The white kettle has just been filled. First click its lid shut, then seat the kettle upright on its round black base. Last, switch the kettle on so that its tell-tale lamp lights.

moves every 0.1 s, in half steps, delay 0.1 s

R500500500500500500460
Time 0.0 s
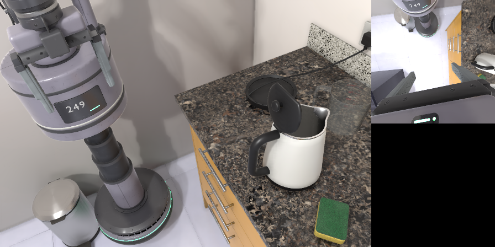C545 R439585354500600500587500550110e400493419

R509504500498498499460
R520508501497494496460
R544518502497488494460
R569528502494480490460
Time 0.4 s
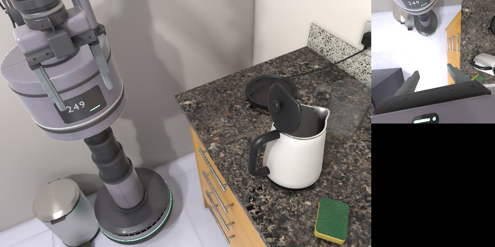C545 R442587354502600499585499552074e400493419

R589534503490474488460
R599538504489472486460
R603540506490470484460
R603540506489470483476
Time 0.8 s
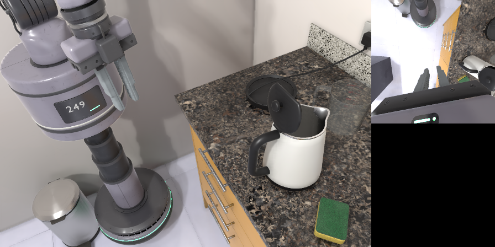C545 R462595355511599494573496568013e407496417

R605538505489470483500
R605538505489470483500
R605540505489468483500
R605540507489468483500
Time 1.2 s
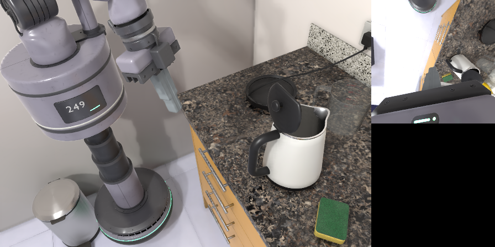C545 R485604357523597490555495583000e417501414

R605538507489470483500
R605538507489470483500
R600536507489472483500
R594534506490474484500
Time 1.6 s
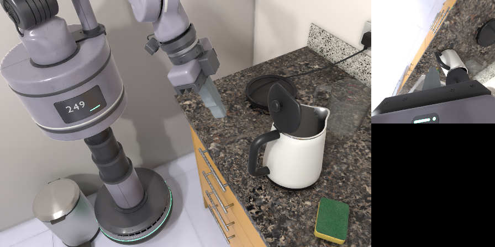C545 R508612359535593490534497594000e428510410

R574526505493478487500
R548518503494484490500
R526508502
R511502501
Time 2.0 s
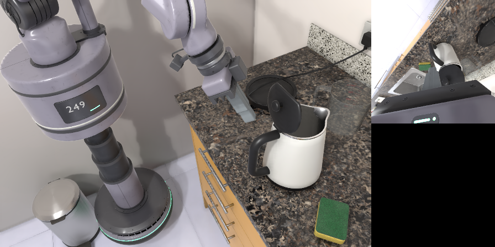C545 R521618360543590491520500598000e435518408

R503500499499498497500
hold
hold
R502500501
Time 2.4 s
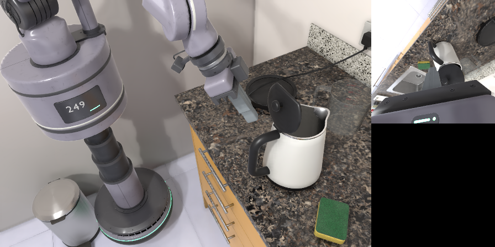C545 R522618359544589491519500598000e436519408

R513500505
R525500508
R540502514
R552502518
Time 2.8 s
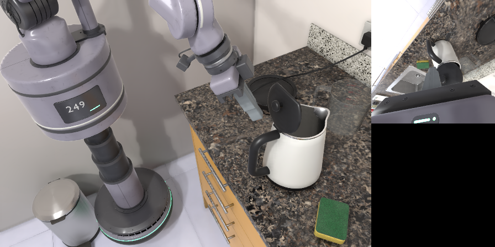C545 R526618361544589491519500598000e437520408

R557502521
R558504519
R556504518
R556504518
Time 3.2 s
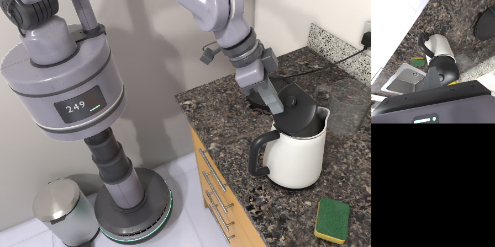C545 R538619365544589491519500598000e444527409

R558504519
R558504519
R555506515
R551510515
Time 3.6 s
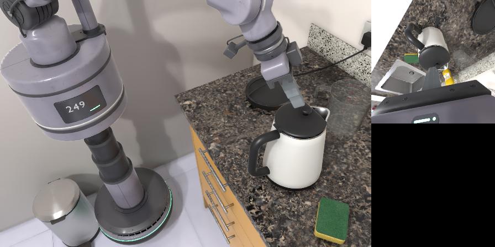C545 R551619369544589491519500598000e451537411

R536520509
R518530505
R507530499
R503524499
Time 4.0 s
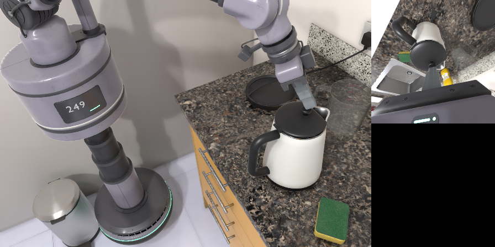C545 R557625371544589491519500598000e456549412

R503522499
R504528497
R504532497
R505536498
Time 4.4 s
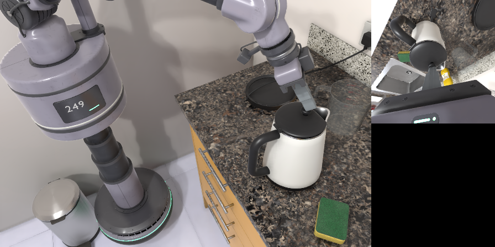C545 R557625371546589491519500598000e457550412

R505542498
R505544498
hold
R506506497500500500510
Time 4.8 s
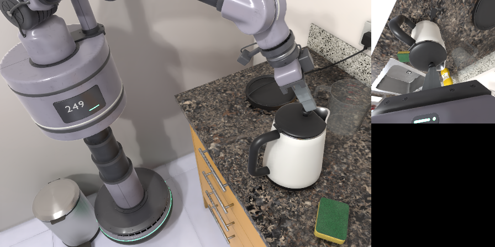C545 R558626372546588491519500598000e457550412

R506506497500500500505
hold
hold
hold
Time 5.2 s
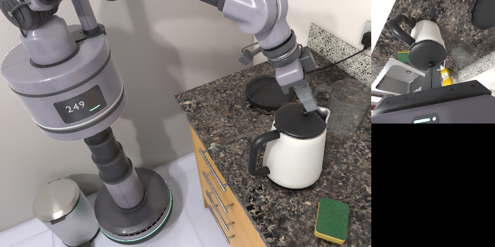C545 R558626372546588491519500598000e457550412

hold
R501504498
R501502498
R501498498
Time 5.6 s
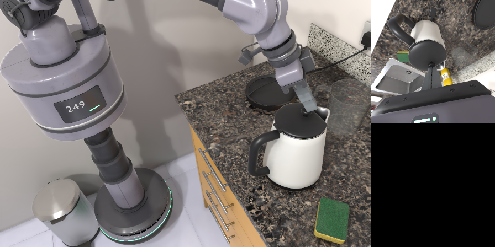C545 R558626372546588491519500598000e457549412

R501486498
R498476508500498500526
R492476541501494503500
R485484576500488504500
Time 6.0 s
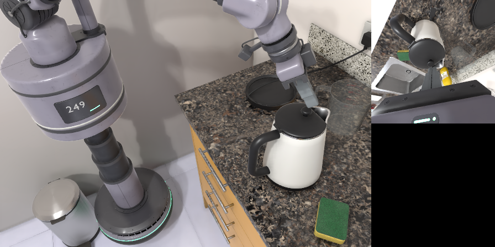C545 R558623372546588491519500598000e456547412

R482496601499482506500
R478508612501480507500
R477520614501480507500
R478530612501480507500
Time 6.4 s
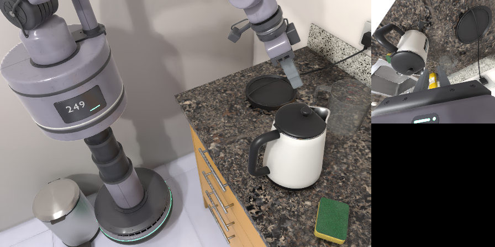C545 R554622395543590497505501600026e454534421

R480544609501482507500
R481556605501484507500
R482564599502486505500
R483570593502486505500
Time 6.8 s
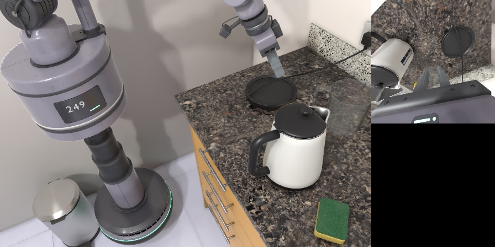C545 R550631416539592501494502600026e455529431

R482570592502484505500
R482570592502484505500
R484572591502486505500
R488572584501488503500
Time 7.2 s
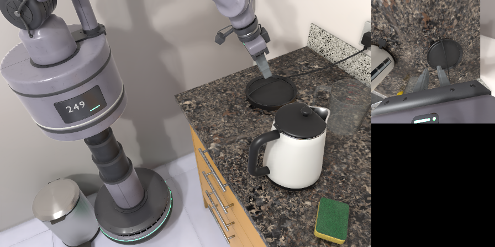C545 R545649439535594506481501598026e459534440

R496570563501490503500
R503564542502494501500
R510548521
R510530507
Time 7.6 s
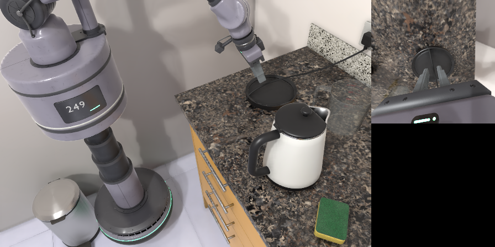C545 R544664452533594508475500597026e463544447

R504514500
R503504499500500500500
hold
hold
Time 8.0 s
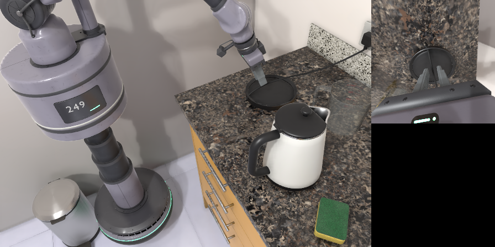C545 R546666452533594508475500597026e465548447

R503506499
R505514498
R508524497500502500500
R508530497
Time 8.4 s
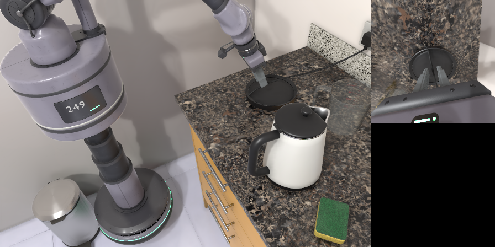C545 R546669452533594508475500597026e465550447

R507526499499502502500
R504518500
R502510501
hold
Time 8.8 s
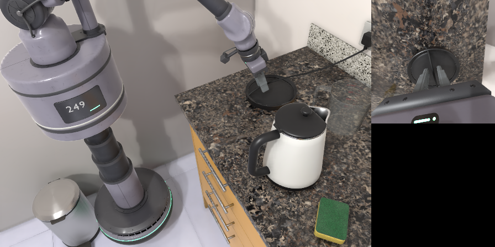C545 R548674452532595508477500597026e467556447

hold
R500500500500500500480
hold
hold
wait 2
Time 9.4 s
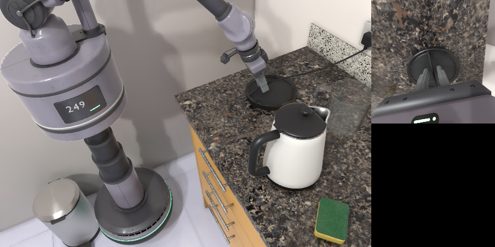C545 R548674452532595507477500597015e467556447

hold
hold
hold
R500500496500504500500
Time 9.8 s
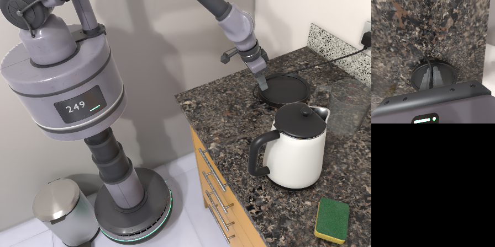C545 R548674452532594507477500597005e467556447

R505498491500508500500
R509498487501512498500
R514496482501516498500
R516494479501518498500
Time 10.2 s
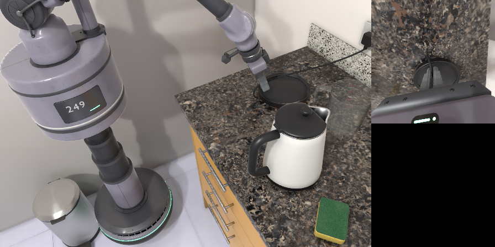C545 R549673450533594506484500599005e467557447

R517494480499518497500
R516496481499518497500
R516494481499518497500
R515494481499520497500
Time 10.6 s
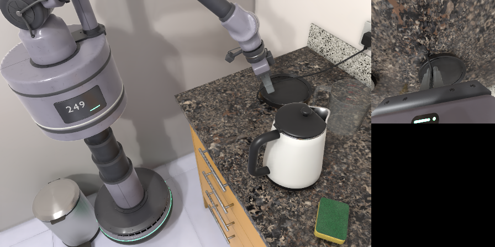C545 R553673445535594501497500600005e467558446

R515496481501518498500
R512498486501514498500
R510496489498510499500
hold
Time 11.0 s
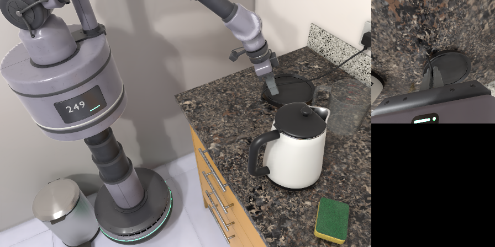C545 R556672442536593497510499600005e467560445

hold
hold
R503500495501502498500
R506500488501506498500
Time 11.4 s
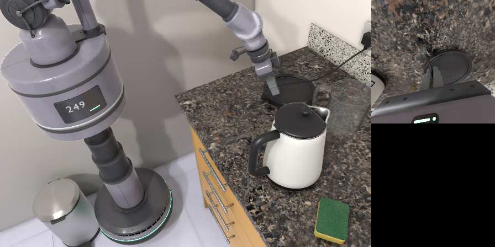C545 R556672441536593496511500599005e467561446

R508500480501510498500
R509500473499514497500
R511500470499514497500
R513500471499514497500
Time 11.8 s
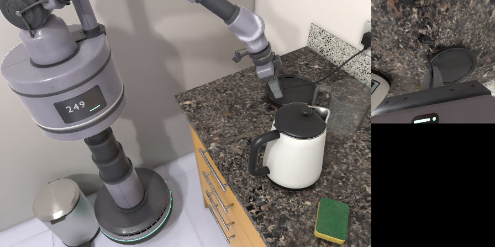C545 R558672436537593493519500598005e468562444

R513502471499516497500
R510504472499516497500
R509504473497512496500
R507506474497508496500
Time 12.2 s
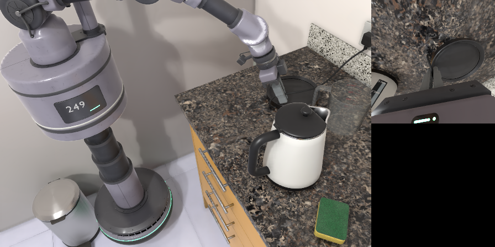C545 R561672430538592489530499595005e468566442

R507510474499508497500
R507512477499506497500
R505512482497506496500
R504508488
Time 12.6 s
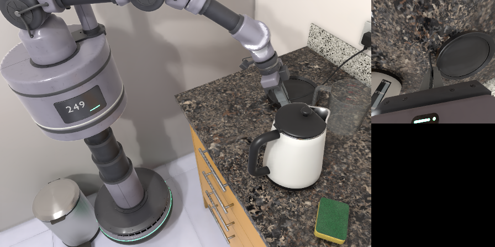C545 R562674425539591486535500594005e468570440

R503504495499502497500
hold
hold
hold
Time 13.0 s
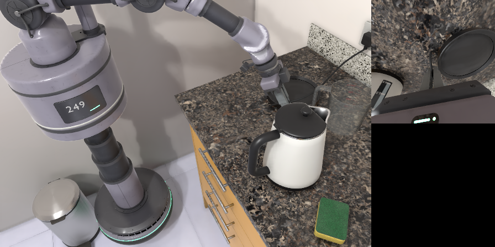C545 R562675424540590485536500593005e468571440

R498500504502496501500
R495496509501490503500
R493492519501484503500
R488490528501478503500
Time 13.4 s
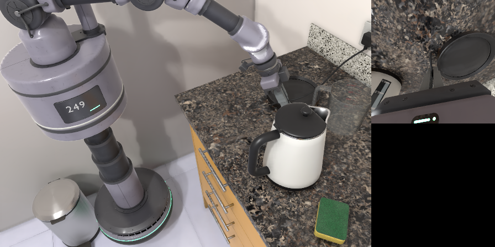C545 R562674425540591487531500595005e468570440

R485488533501472503500
R484488535502470505500
R486490536502472505500
R486492536502472505500
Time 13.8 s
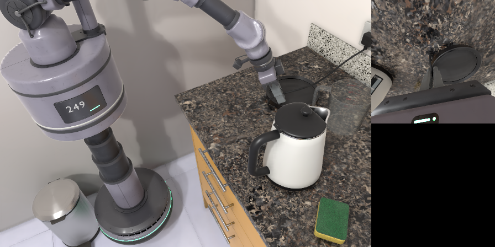C545 R558672432539592495511500599005e467563441

R486492536500472504500
R485494537500472504500
R485498537500472504500
R486500536500472504500
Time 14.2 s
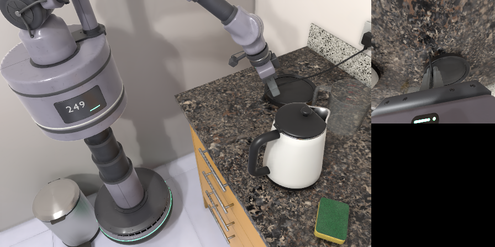C545 R555671440537593503489501599005e467559442

R488502536500472504500
R490502537500474504500
R491504538500476504500
R492504537500476504500
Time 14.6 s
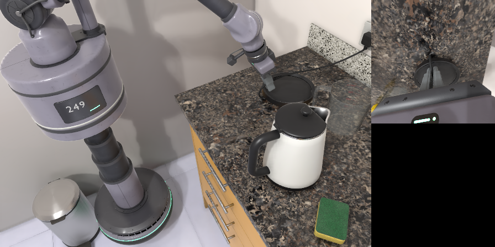C545 R553671448532594510469501595005e467559444

R495504536501478503500
R497506537501482503500
R499506536499482502500
R501508537499482502500
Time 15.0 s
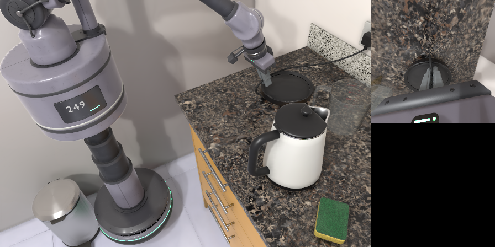C545 R552673457528595515454500589005e467561447

R502508535499484502500
R503506533499484502500
R501506523499488502500
R502504514500492500500
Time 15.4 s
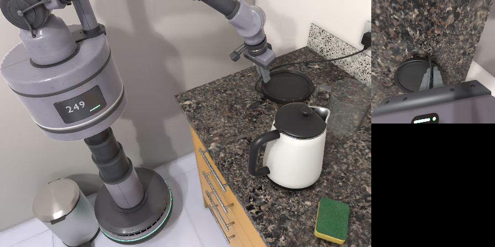C545 R552674464525595517444500583005e468565450

R501502507
hold
hold
R500500500499500502515
hold
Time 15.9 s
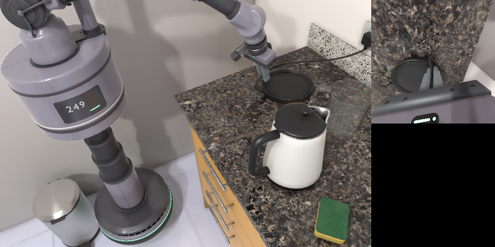C545 R552675465524595518442500581005e468567451

hold
hold
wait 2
R498490499
R495476497
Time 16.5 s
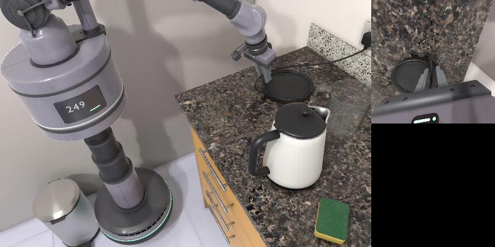C545 R552675465524596517442500581020e468567451

R488460492
R489448486501502498500
R503456477501510498500
R519472467502520496500
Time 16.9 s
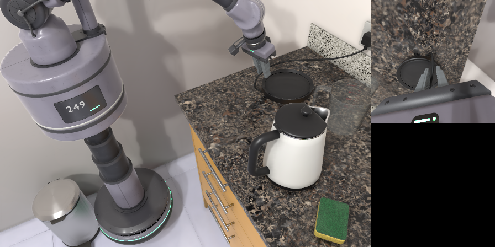C545 R550667464525595517442500582020e467557450

R535492459503526495500
R543502457504530493500
R544508455505532491500
R543506457503530490500
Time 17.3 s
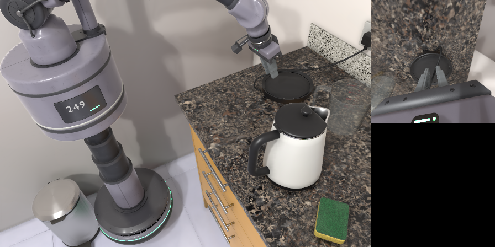C545 R557664455531594514459500591020e467558447

R533504467501524494500
R520504479500516496500
R510502489
hold
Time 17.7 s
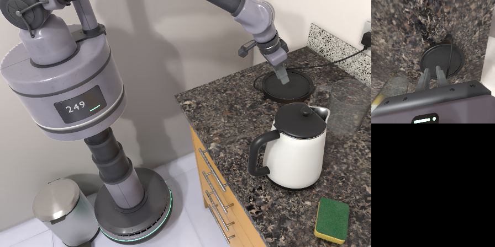C545 R564665448537592510476500597020e468564444

hold
hold
R497490494
R493478483500500500538
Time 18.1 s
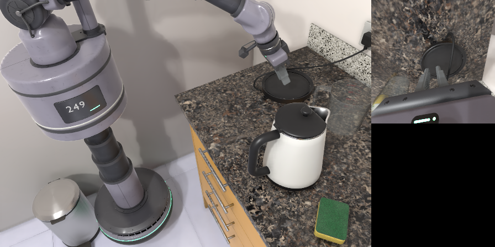C545 R564664448538592509476500597020e468565444

R485458468501498503500
R477438454
R465430441498498504500
R457432435497496505500
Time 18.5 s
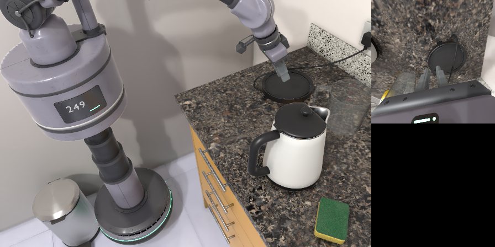C545 R560654439537592510475500597028e466554440

R450444427499496506500
R443454423499496506500
R438462420499496506500
R436466419
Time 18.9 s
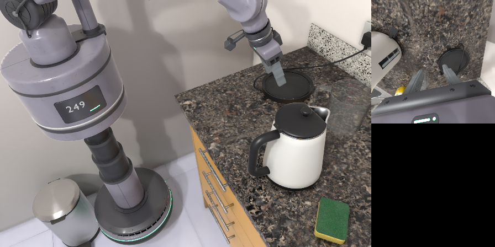C545 R549642423535593510472500596058e460538432

R435468421499498506500
R433470420499496506500
R434470419499496506500
R434470419497496505500
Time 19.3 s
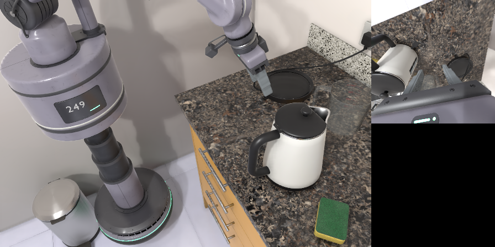C545 R535635405532594510470500595058e452528423

R436470419497498505500
R439470419499498506500
R451476412499496506500
R471486404
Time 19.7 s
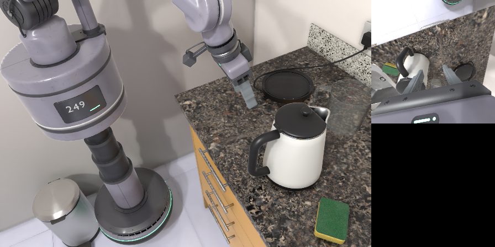C545 R522628387529595510468500595058e443522415

R500498405498498504500
R522508410
R532522422499500502500
R533530436499500502500
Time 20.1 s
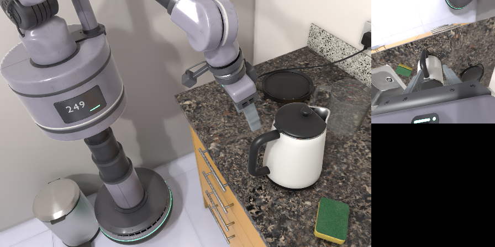C545 R523628367527596510466499594058e444530405

R525532465
R514530491
R508516502
hold
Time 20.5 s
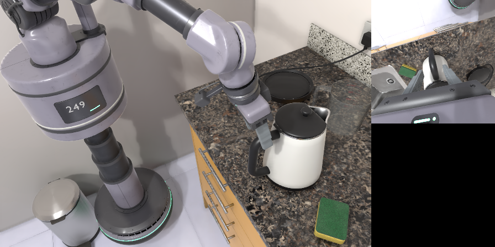C545 R527634361526596510466499594058e448545399

R501502498
hold
R500502500
R504510502
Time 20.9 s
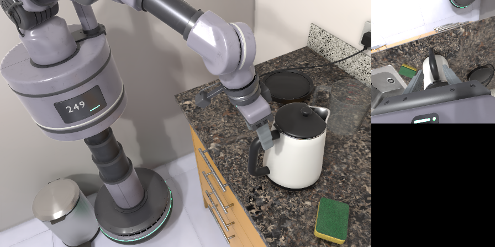C545 R527635361526596510466500594058e448546399

R507526504
R512548504
R517564507
R520568506
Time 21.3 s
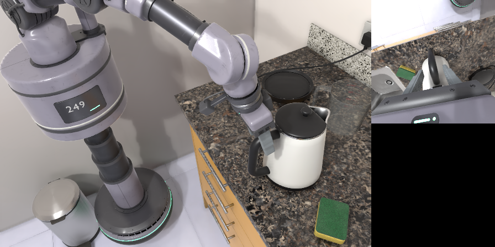C545 R529643362526596510466499594058e449550399

R520564506
R515552506
R512540504
R510530503
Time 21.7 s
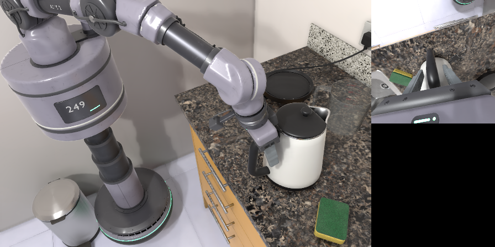C545 R533655363526596510466499594058e453563399

R508524502
R504514500
hold
R500500500
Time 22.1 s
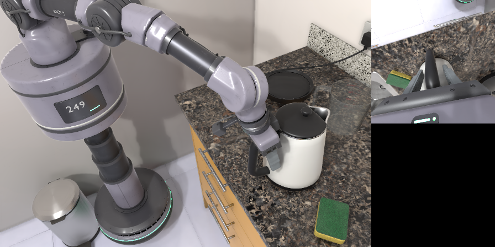C545 R534660364526596510466499594058e453570400

hold
R500500500500500500460
R500500500500500500460
R500500500500500500460
hold
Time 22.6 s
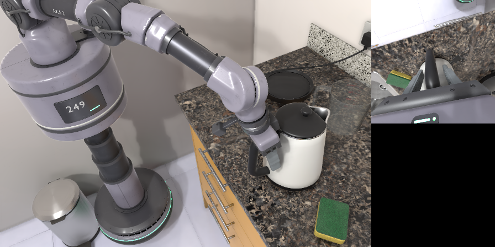C545 R534660364526596510466500594058e453569400

R500500500500500500460
R500500500500500500465
hold
hold
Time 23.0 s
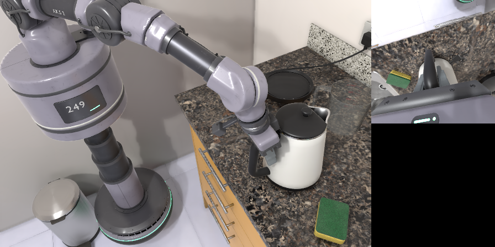C545 R534660364526596510466500594024e453569400

hold
R500492500
R500482500501500498500
R502466501
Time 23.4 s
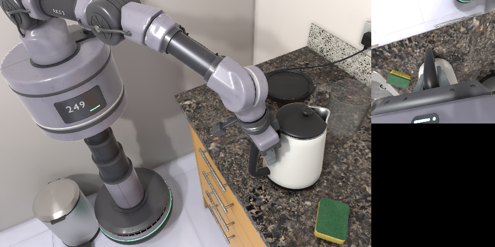C545 R534659364526596510466500594024e453569400

R499452502502500496500
R507454499
R505464498503500490500
R501472498
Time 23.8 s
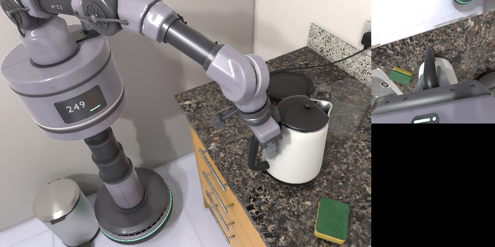C545 R534653364526596510466500594024e453564400

R501480498502500492500
hold
R501490498
hold
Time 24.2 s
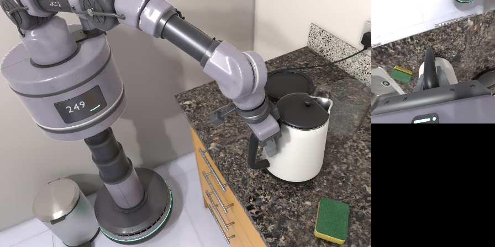C545 R534651364527596510466500594024e452560400

hold
R502490501504500493500
hold
R501492503502500492500
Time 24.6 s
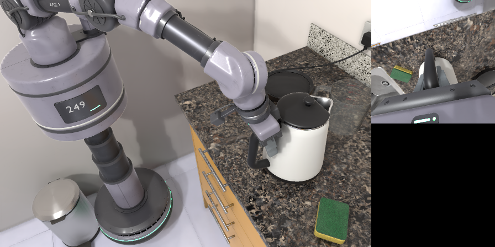C545 R534651364527596510466500594024e452561400

R501492512
R499488529503496495500
R498490546503492495500
R501490564501492494500
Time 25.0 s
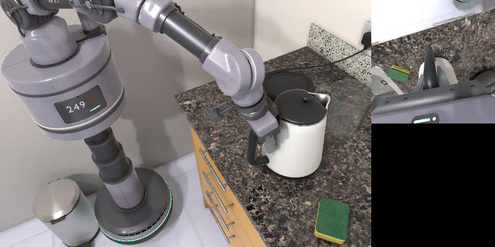C545 R534651368528595511465500593024e453557401

R501490581502490496500
R499488594504488497500
R499490597505488496500
R499488597503488495500
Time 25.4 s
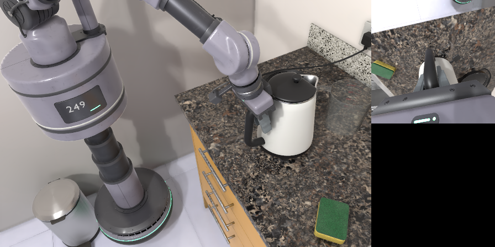C545 R534651386528595511458502591024e454546409

R501490598505486496500
R506490593505488496500
R511492587502490496500
R520490578503490495500
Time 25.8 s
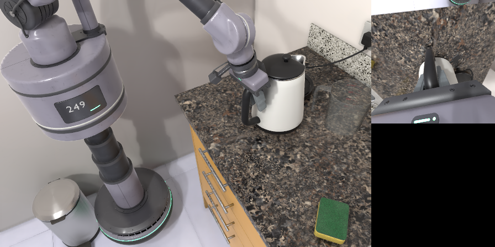C545 R535651407526596513450502587024e456539419

R526492576507490495500
R533492567505492496500
R538492562503492495500
R540490561506492492500
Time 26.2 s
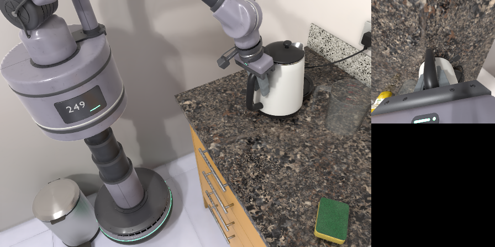C545 R539651421524596514445502584024e459540428

R536492552504494493500
R532490543503494495500
R528490542
R525490538506496492500
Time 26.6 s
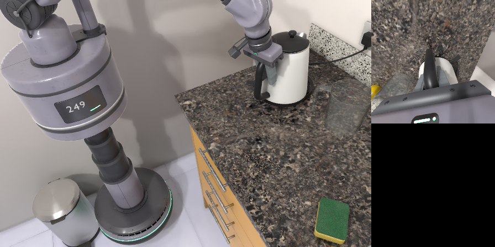C545 R548651434523596516440501580024e463546434

R525490535504496493500
R524490537
R525492538505498494500
R523490534506496492500
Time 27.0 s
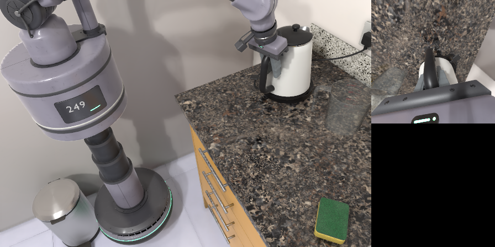C545 R552651441524596516439502579024e465550438

R517490524
R511490514505500494500
hold
R504492502
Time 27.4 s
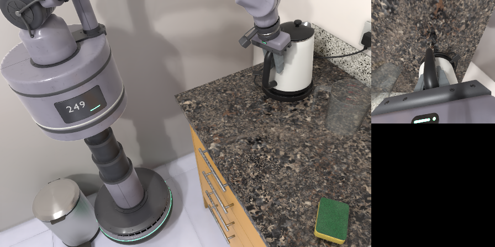C545 R556651447524596517437502578024e466554441

hold
hold
R503494504
R503498508
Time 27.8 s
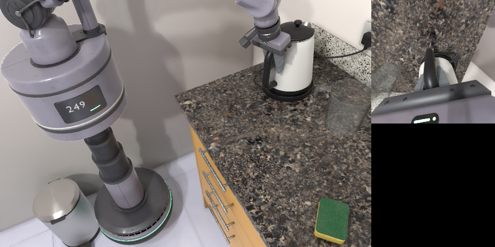C545 R556651447524595517437502578024e466555441

R503502511
R503506511
R503508508
R502508505
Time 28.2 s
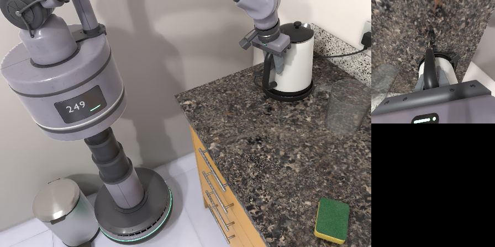C545 R556654449524595518437502578024e466556442

R501504503502500496500
R502500501501500498500
hold
R500500500
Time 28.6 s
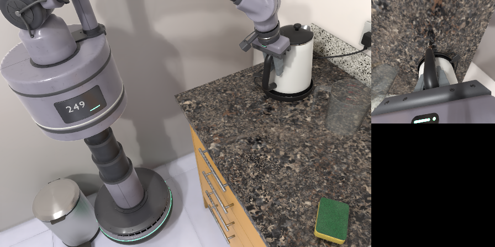C545 R556655449524595518437501578024e467559442

hold
hold
R497500496499498497500
R497498492499496497500
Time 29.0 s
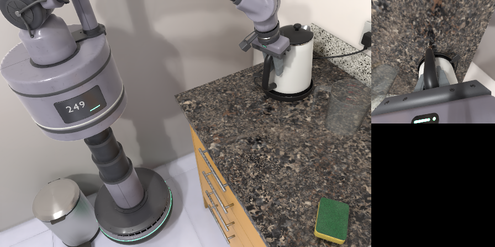C545 R556655449524595518438501578024e467558442

R493498483498494499500
R491498478499492497500
R487498473499492497500
R485498468497492501500
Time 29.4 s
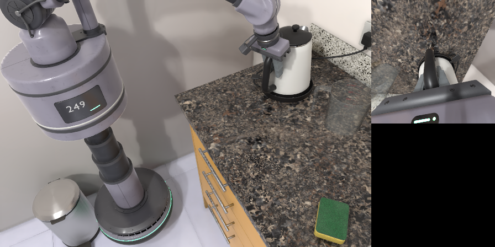C545 R555655446524595520434501575024e466557440

R484498469497492501500
R486498470498494499500
R486496470500494500500
R486496470500492500500
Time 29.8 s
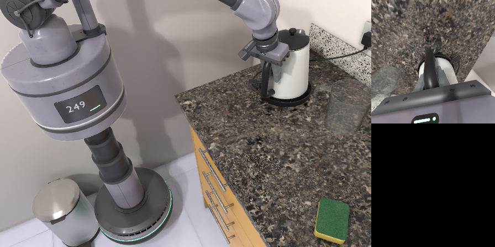C545 R552655440523595520430502571024e466555437

R488498476498496499500
R490498484497498501500
R494498490
hold
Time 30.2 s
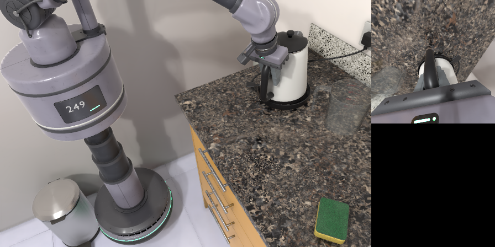C545 R551655436522595521427502569024e465555434

hold
R499500502501502498500
R503500506501504498500
R504500509501504498500
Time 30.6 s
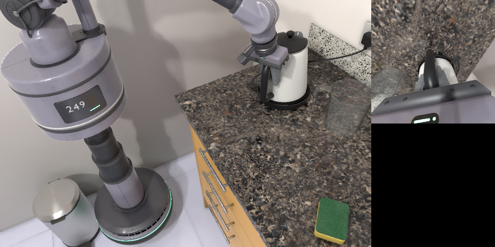C545 R551656436522595520428502569024e465554434

R505500512505502496500
R506500510505498496500
R503502506503492495500
R503502504502488496500
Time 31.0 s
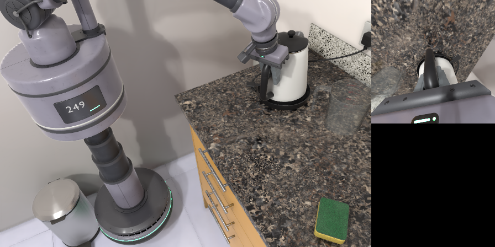C545 R551655438522595521428501569024e466555435

R504502502502486496500
R502502501502486496500
R499502502502484496500
R496502503499484497500
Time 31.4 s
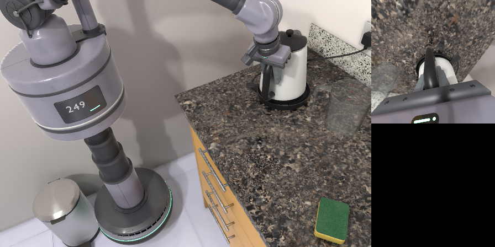C545 R552655438521595523422502563024e466558434

R496502503498486499500
R496502503499486502500
R496502503499488502500
hold
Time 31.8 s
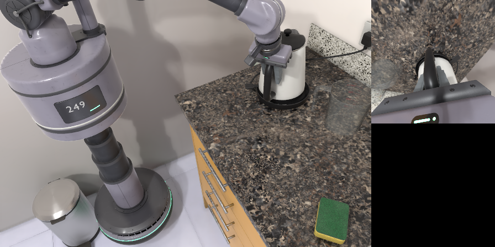C545 R552655438520595525418502557024e466560434

hold
R502500501498498499500
R507500499497500501500
R511500497496504498500
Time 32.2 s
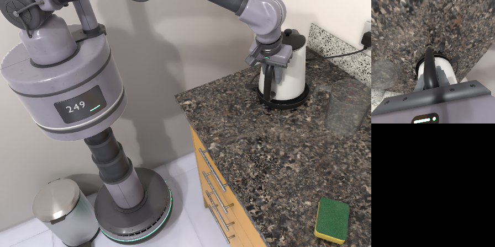C545 R552655438518595524418501557024e466561434

R513500496497506496500
R513500498
R512502499496502498500
hold
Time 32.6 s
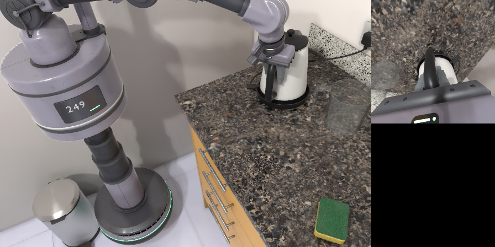C545 R554655437518595523419501559024e467565434

hold
hold
R500494500503500495500
hold
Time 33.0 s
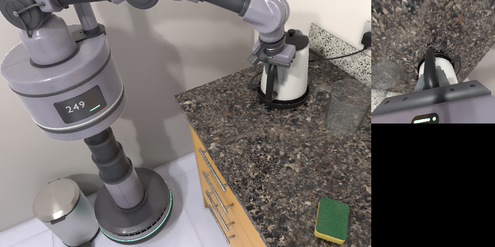C545 R554655437519596523419502559024e467566434

R500494500
hold
R498492499503500495500
hold
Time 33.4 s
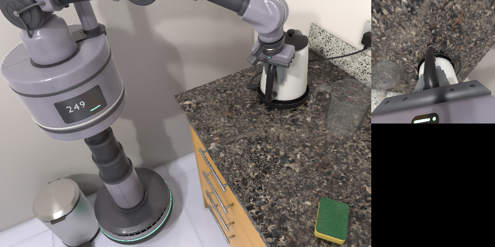C545 R554655437519595523419502559024e467563434

hold
hold
hold
hold
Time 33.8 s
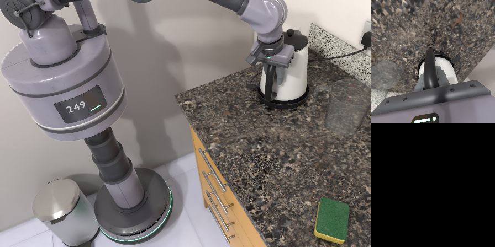C545 R554655437520595523419503559024e466562434

R498492499503500495500
R498492499
hold
hold
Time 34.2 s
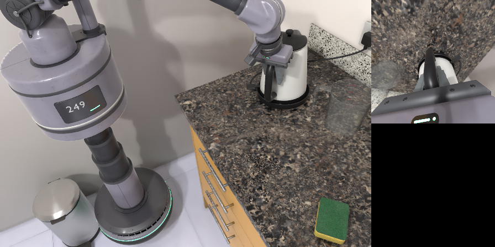C545 R553655437521595522420504560024e466560434

hold
R501500503501500503524
R507504504500498504500
R512510504498498504500
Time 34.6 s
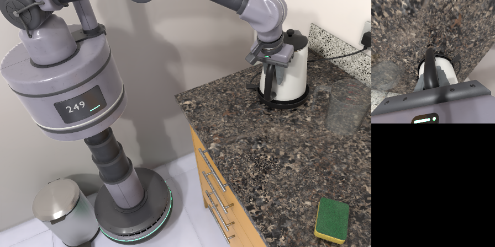C545 R553655437518596522420502560024e466562434

R508510502496500503500
hold
hold
hold
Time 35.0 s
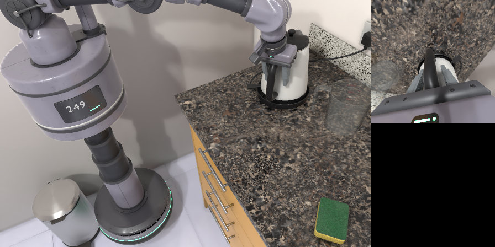C545 R555656437517596521419502559048e467569435

hold
R498500499
R493498492
R486496479
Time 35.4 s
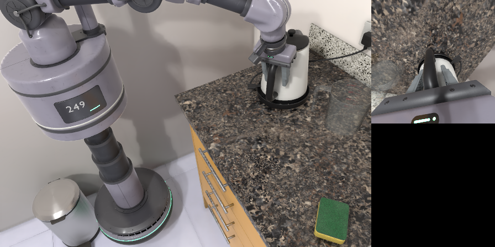C545 R555656437517596521419502559048e467569435

R474492464
R460490448
R453490439
R451490438
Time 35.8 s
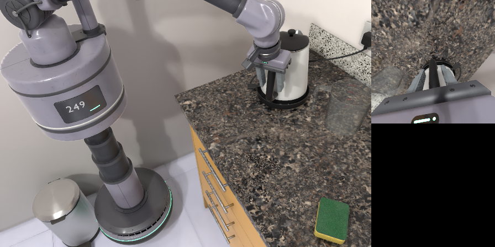C545 R548655428518596521419502559048e465558430

R450496463499512502500
R449500494499526502500
R452504527500538500500
R456510549502544501500
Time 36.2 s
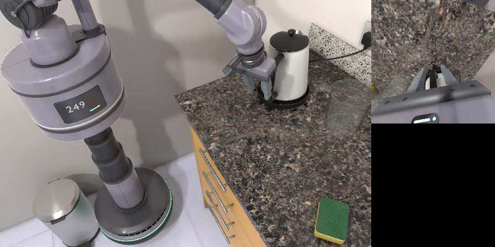C545 R537654422521596518428502570048e461544426

R462514559502546501500
R472518562502548501500
R483520563502548501500
R494522564502548501500
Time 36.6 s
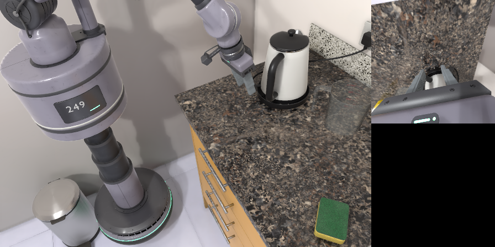C545 R530658435527596511458501591048e458534435

R506526566502548501500
R515530566503548499500
R522528558501546498500
R524528549501542498500
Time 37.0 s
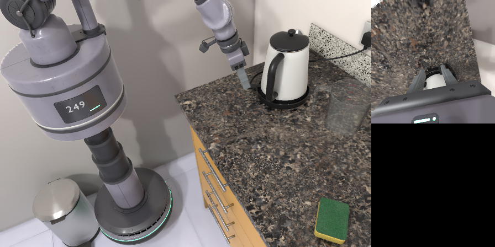C545 R531663448529596503489500599048e460536447

R534530531501526498500
R540530514501510498500
R538524501
R528516499
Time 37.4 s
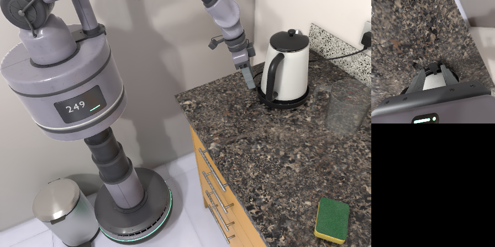C545 R539670455529596497509500600048e464545454

R514508498
hold
R501500498
hold
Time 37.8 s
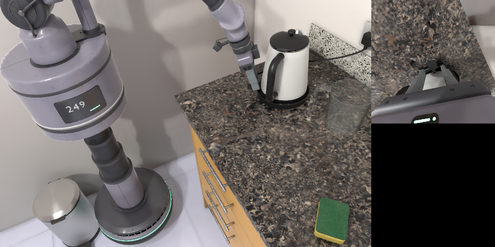C545 R541672455530595497509500600048e465550453

hold
R501504498
R504510497500498500500
R505518496500496500500
R505524496500494500500
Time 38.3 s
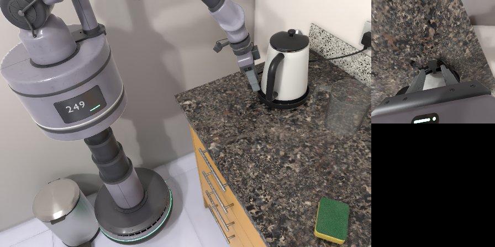C545 R542673455530595497509500600048e465551453

R505520496
R502518496
R502514501
R502514501
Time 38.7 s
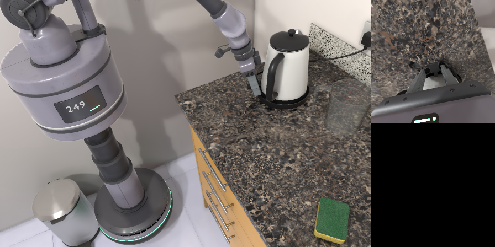C545 R543677454530595498506500600048e466555452

R500514500
R500516500
R500518500
hold
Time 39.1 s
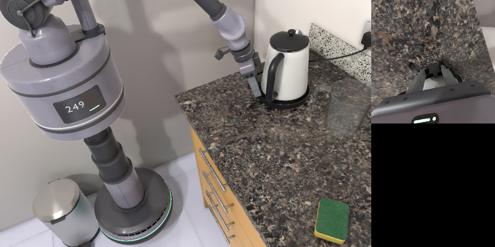C545 R543678454531595499506499600048e467556452

R500518500498500504500
hold
hold
R501520498
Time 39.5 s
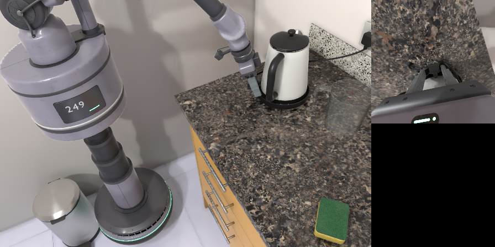C545 R543678454531595500506499600048e467557452

R499524497496498503500
R499524493496496503500
R499524488496494503500
R498524486495492504500
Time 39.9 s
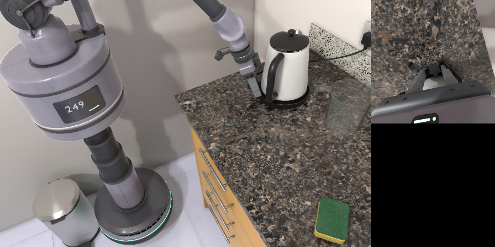C545 R543678454531595500504498600049e467557451

R498524483495494504500
R498524483495496504500
hold
hold
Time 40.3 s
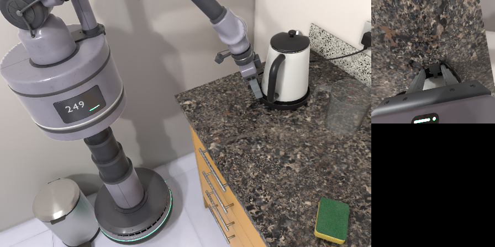C545 R543678452532595503499497600048e467557449

R496524495495500504500
R495524493498498504500
R494524490497496505500
R493524487496494507500
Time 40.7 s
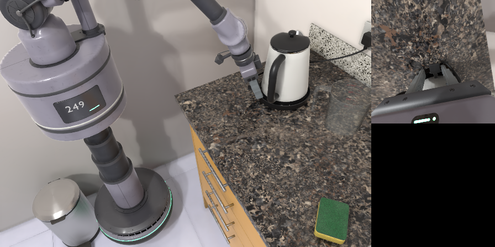C545 R543679452532595504498496600049e467557449

R492524485495492506500
R491524482494492503500
R494524490495494504500
R495524497
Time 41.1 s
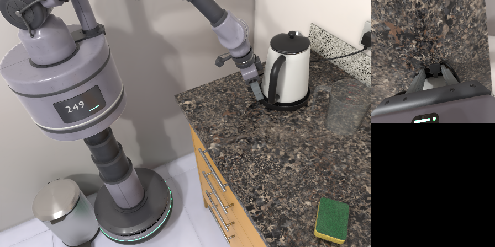C545 R543679450532595507493495600048e467557447

hold
hold
R495518497491500504500
R493512496489498503500
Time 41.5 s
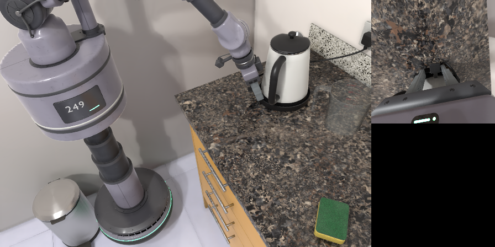C545 R543679450531595507492495600048e467557446

R493510492
R492512489495496504500
R493512487495494504500
R494510486495494504500
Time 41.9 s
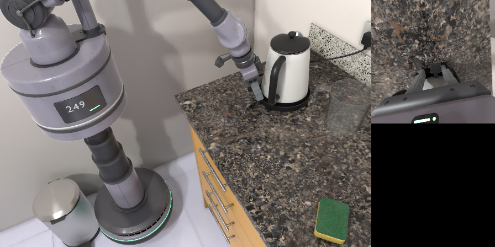C545 R543679449531595505490498600048e467556447

R496510487496496503500
R497510489496496503500
hold
hold
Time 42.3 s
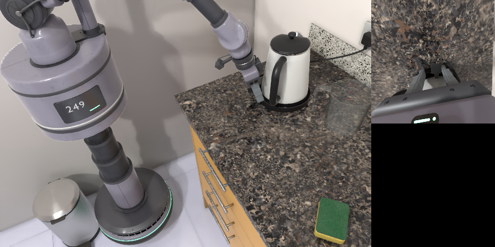C545 R542679448530595505487499599049e467556445

R496510491
R494512490
R495512488497498501500
R495512488
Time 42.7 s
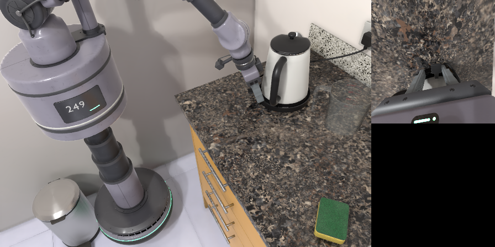C545 R542679447530595505486499599049e467556445

R493512487496498503500
hold
hold
R495512493
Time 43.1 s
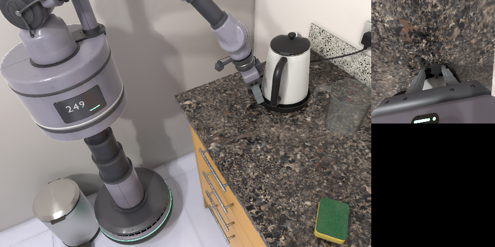C545 R542679446530595506485498599049e467556444

hold
hold
R496502495
R496490500
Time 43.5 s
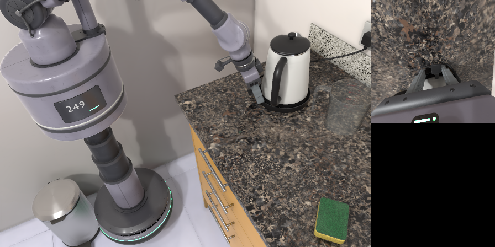C545 R542679446530595506485499599049e467556444

R490470506496502507500
R480456508497506514500
R477458506498512521500
R475464505498516526460
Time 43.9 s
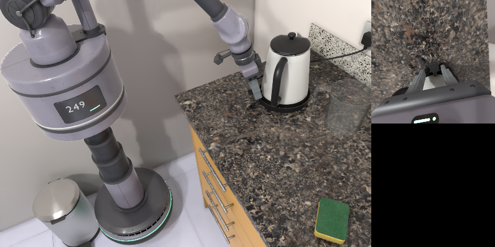C545 R540674447527596504486499599048e466551446

R478476504497514523460
R483484502497512519460
R490492502498508512460
R497500501500502504475
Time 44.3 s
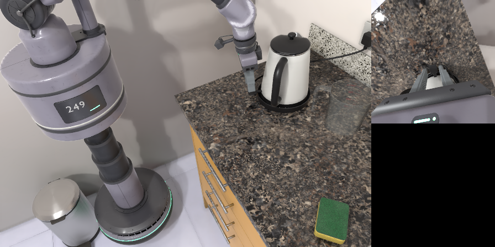C545 R535667448510600500498500600024e465550448

R500502500
hold
hold
hold
R501512498501500512500
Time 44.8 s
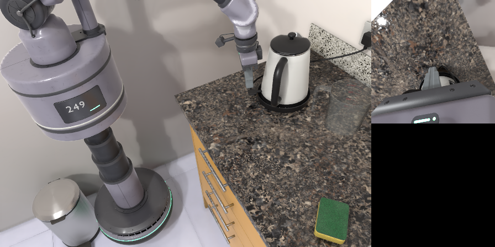C545 R535667448508600500499500600000e466551448

R501524498501498521500
R504528497500498518500
R501526498500498513500
R498522499
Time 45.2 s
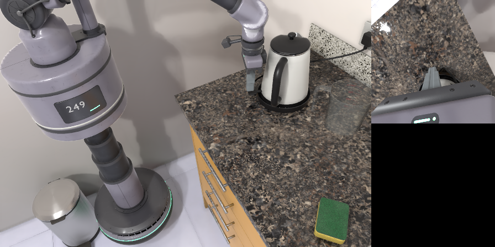C545 R535671447497600500498500600000e468563447

R500520500499500502500
R500520500
R500524500
R500522500
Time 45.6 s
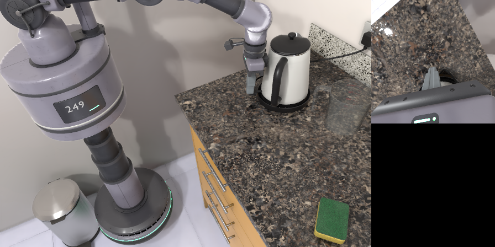C545 R535674447494600500497500600000e468570448

hold
R500510500
hold
hold
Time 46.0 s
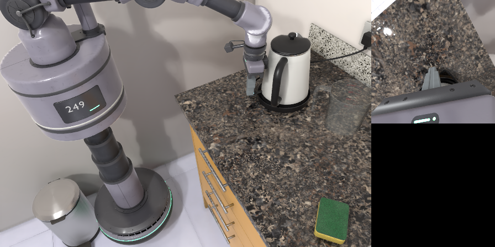C545 R535675447494600500497500600000e468572448

R498496499500500496500
R496480500500500491540
R491450500501500485540
R485424499501500480540
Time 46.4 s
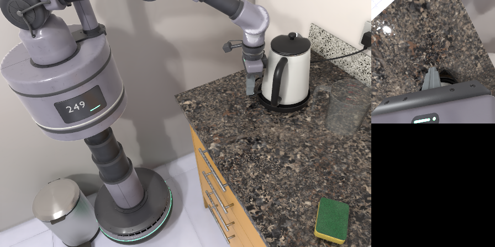C545 R535674447497600500497500600000e468565447

R480408499500500487540
R480402499500500496540
R484404501500500500540
R484412501499500502540
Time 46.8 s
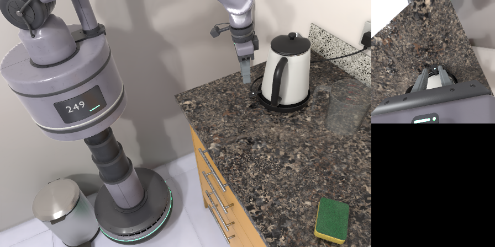C545 R531655447508600500497500600040e461539447

R488436501501500503540
R493460501501500503530
R498482499
hold
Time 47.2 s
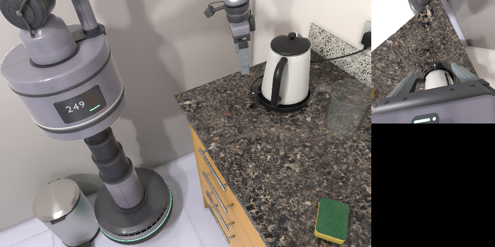C545 R528640447508600501497499600110e456528447

hold
hold
hold
hold
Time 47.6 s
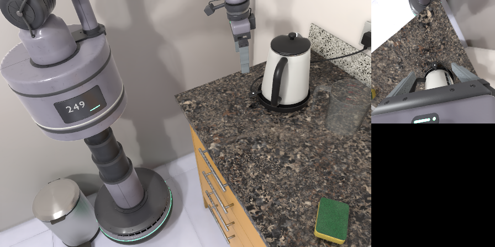C545 R528640447508600501497500600110e456528447

hold
hold
hold
hold
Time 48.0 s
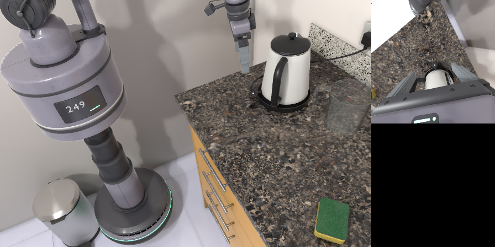C545 R528640447507600501497500600110e456528447

hold
hold
hold
hold
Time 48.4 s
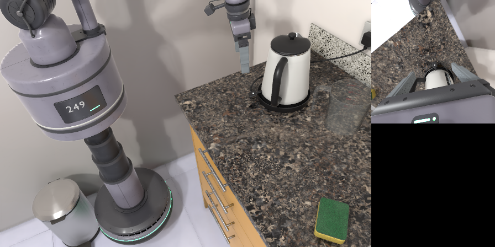C545 R528640447507600501497500600110e456528447

done
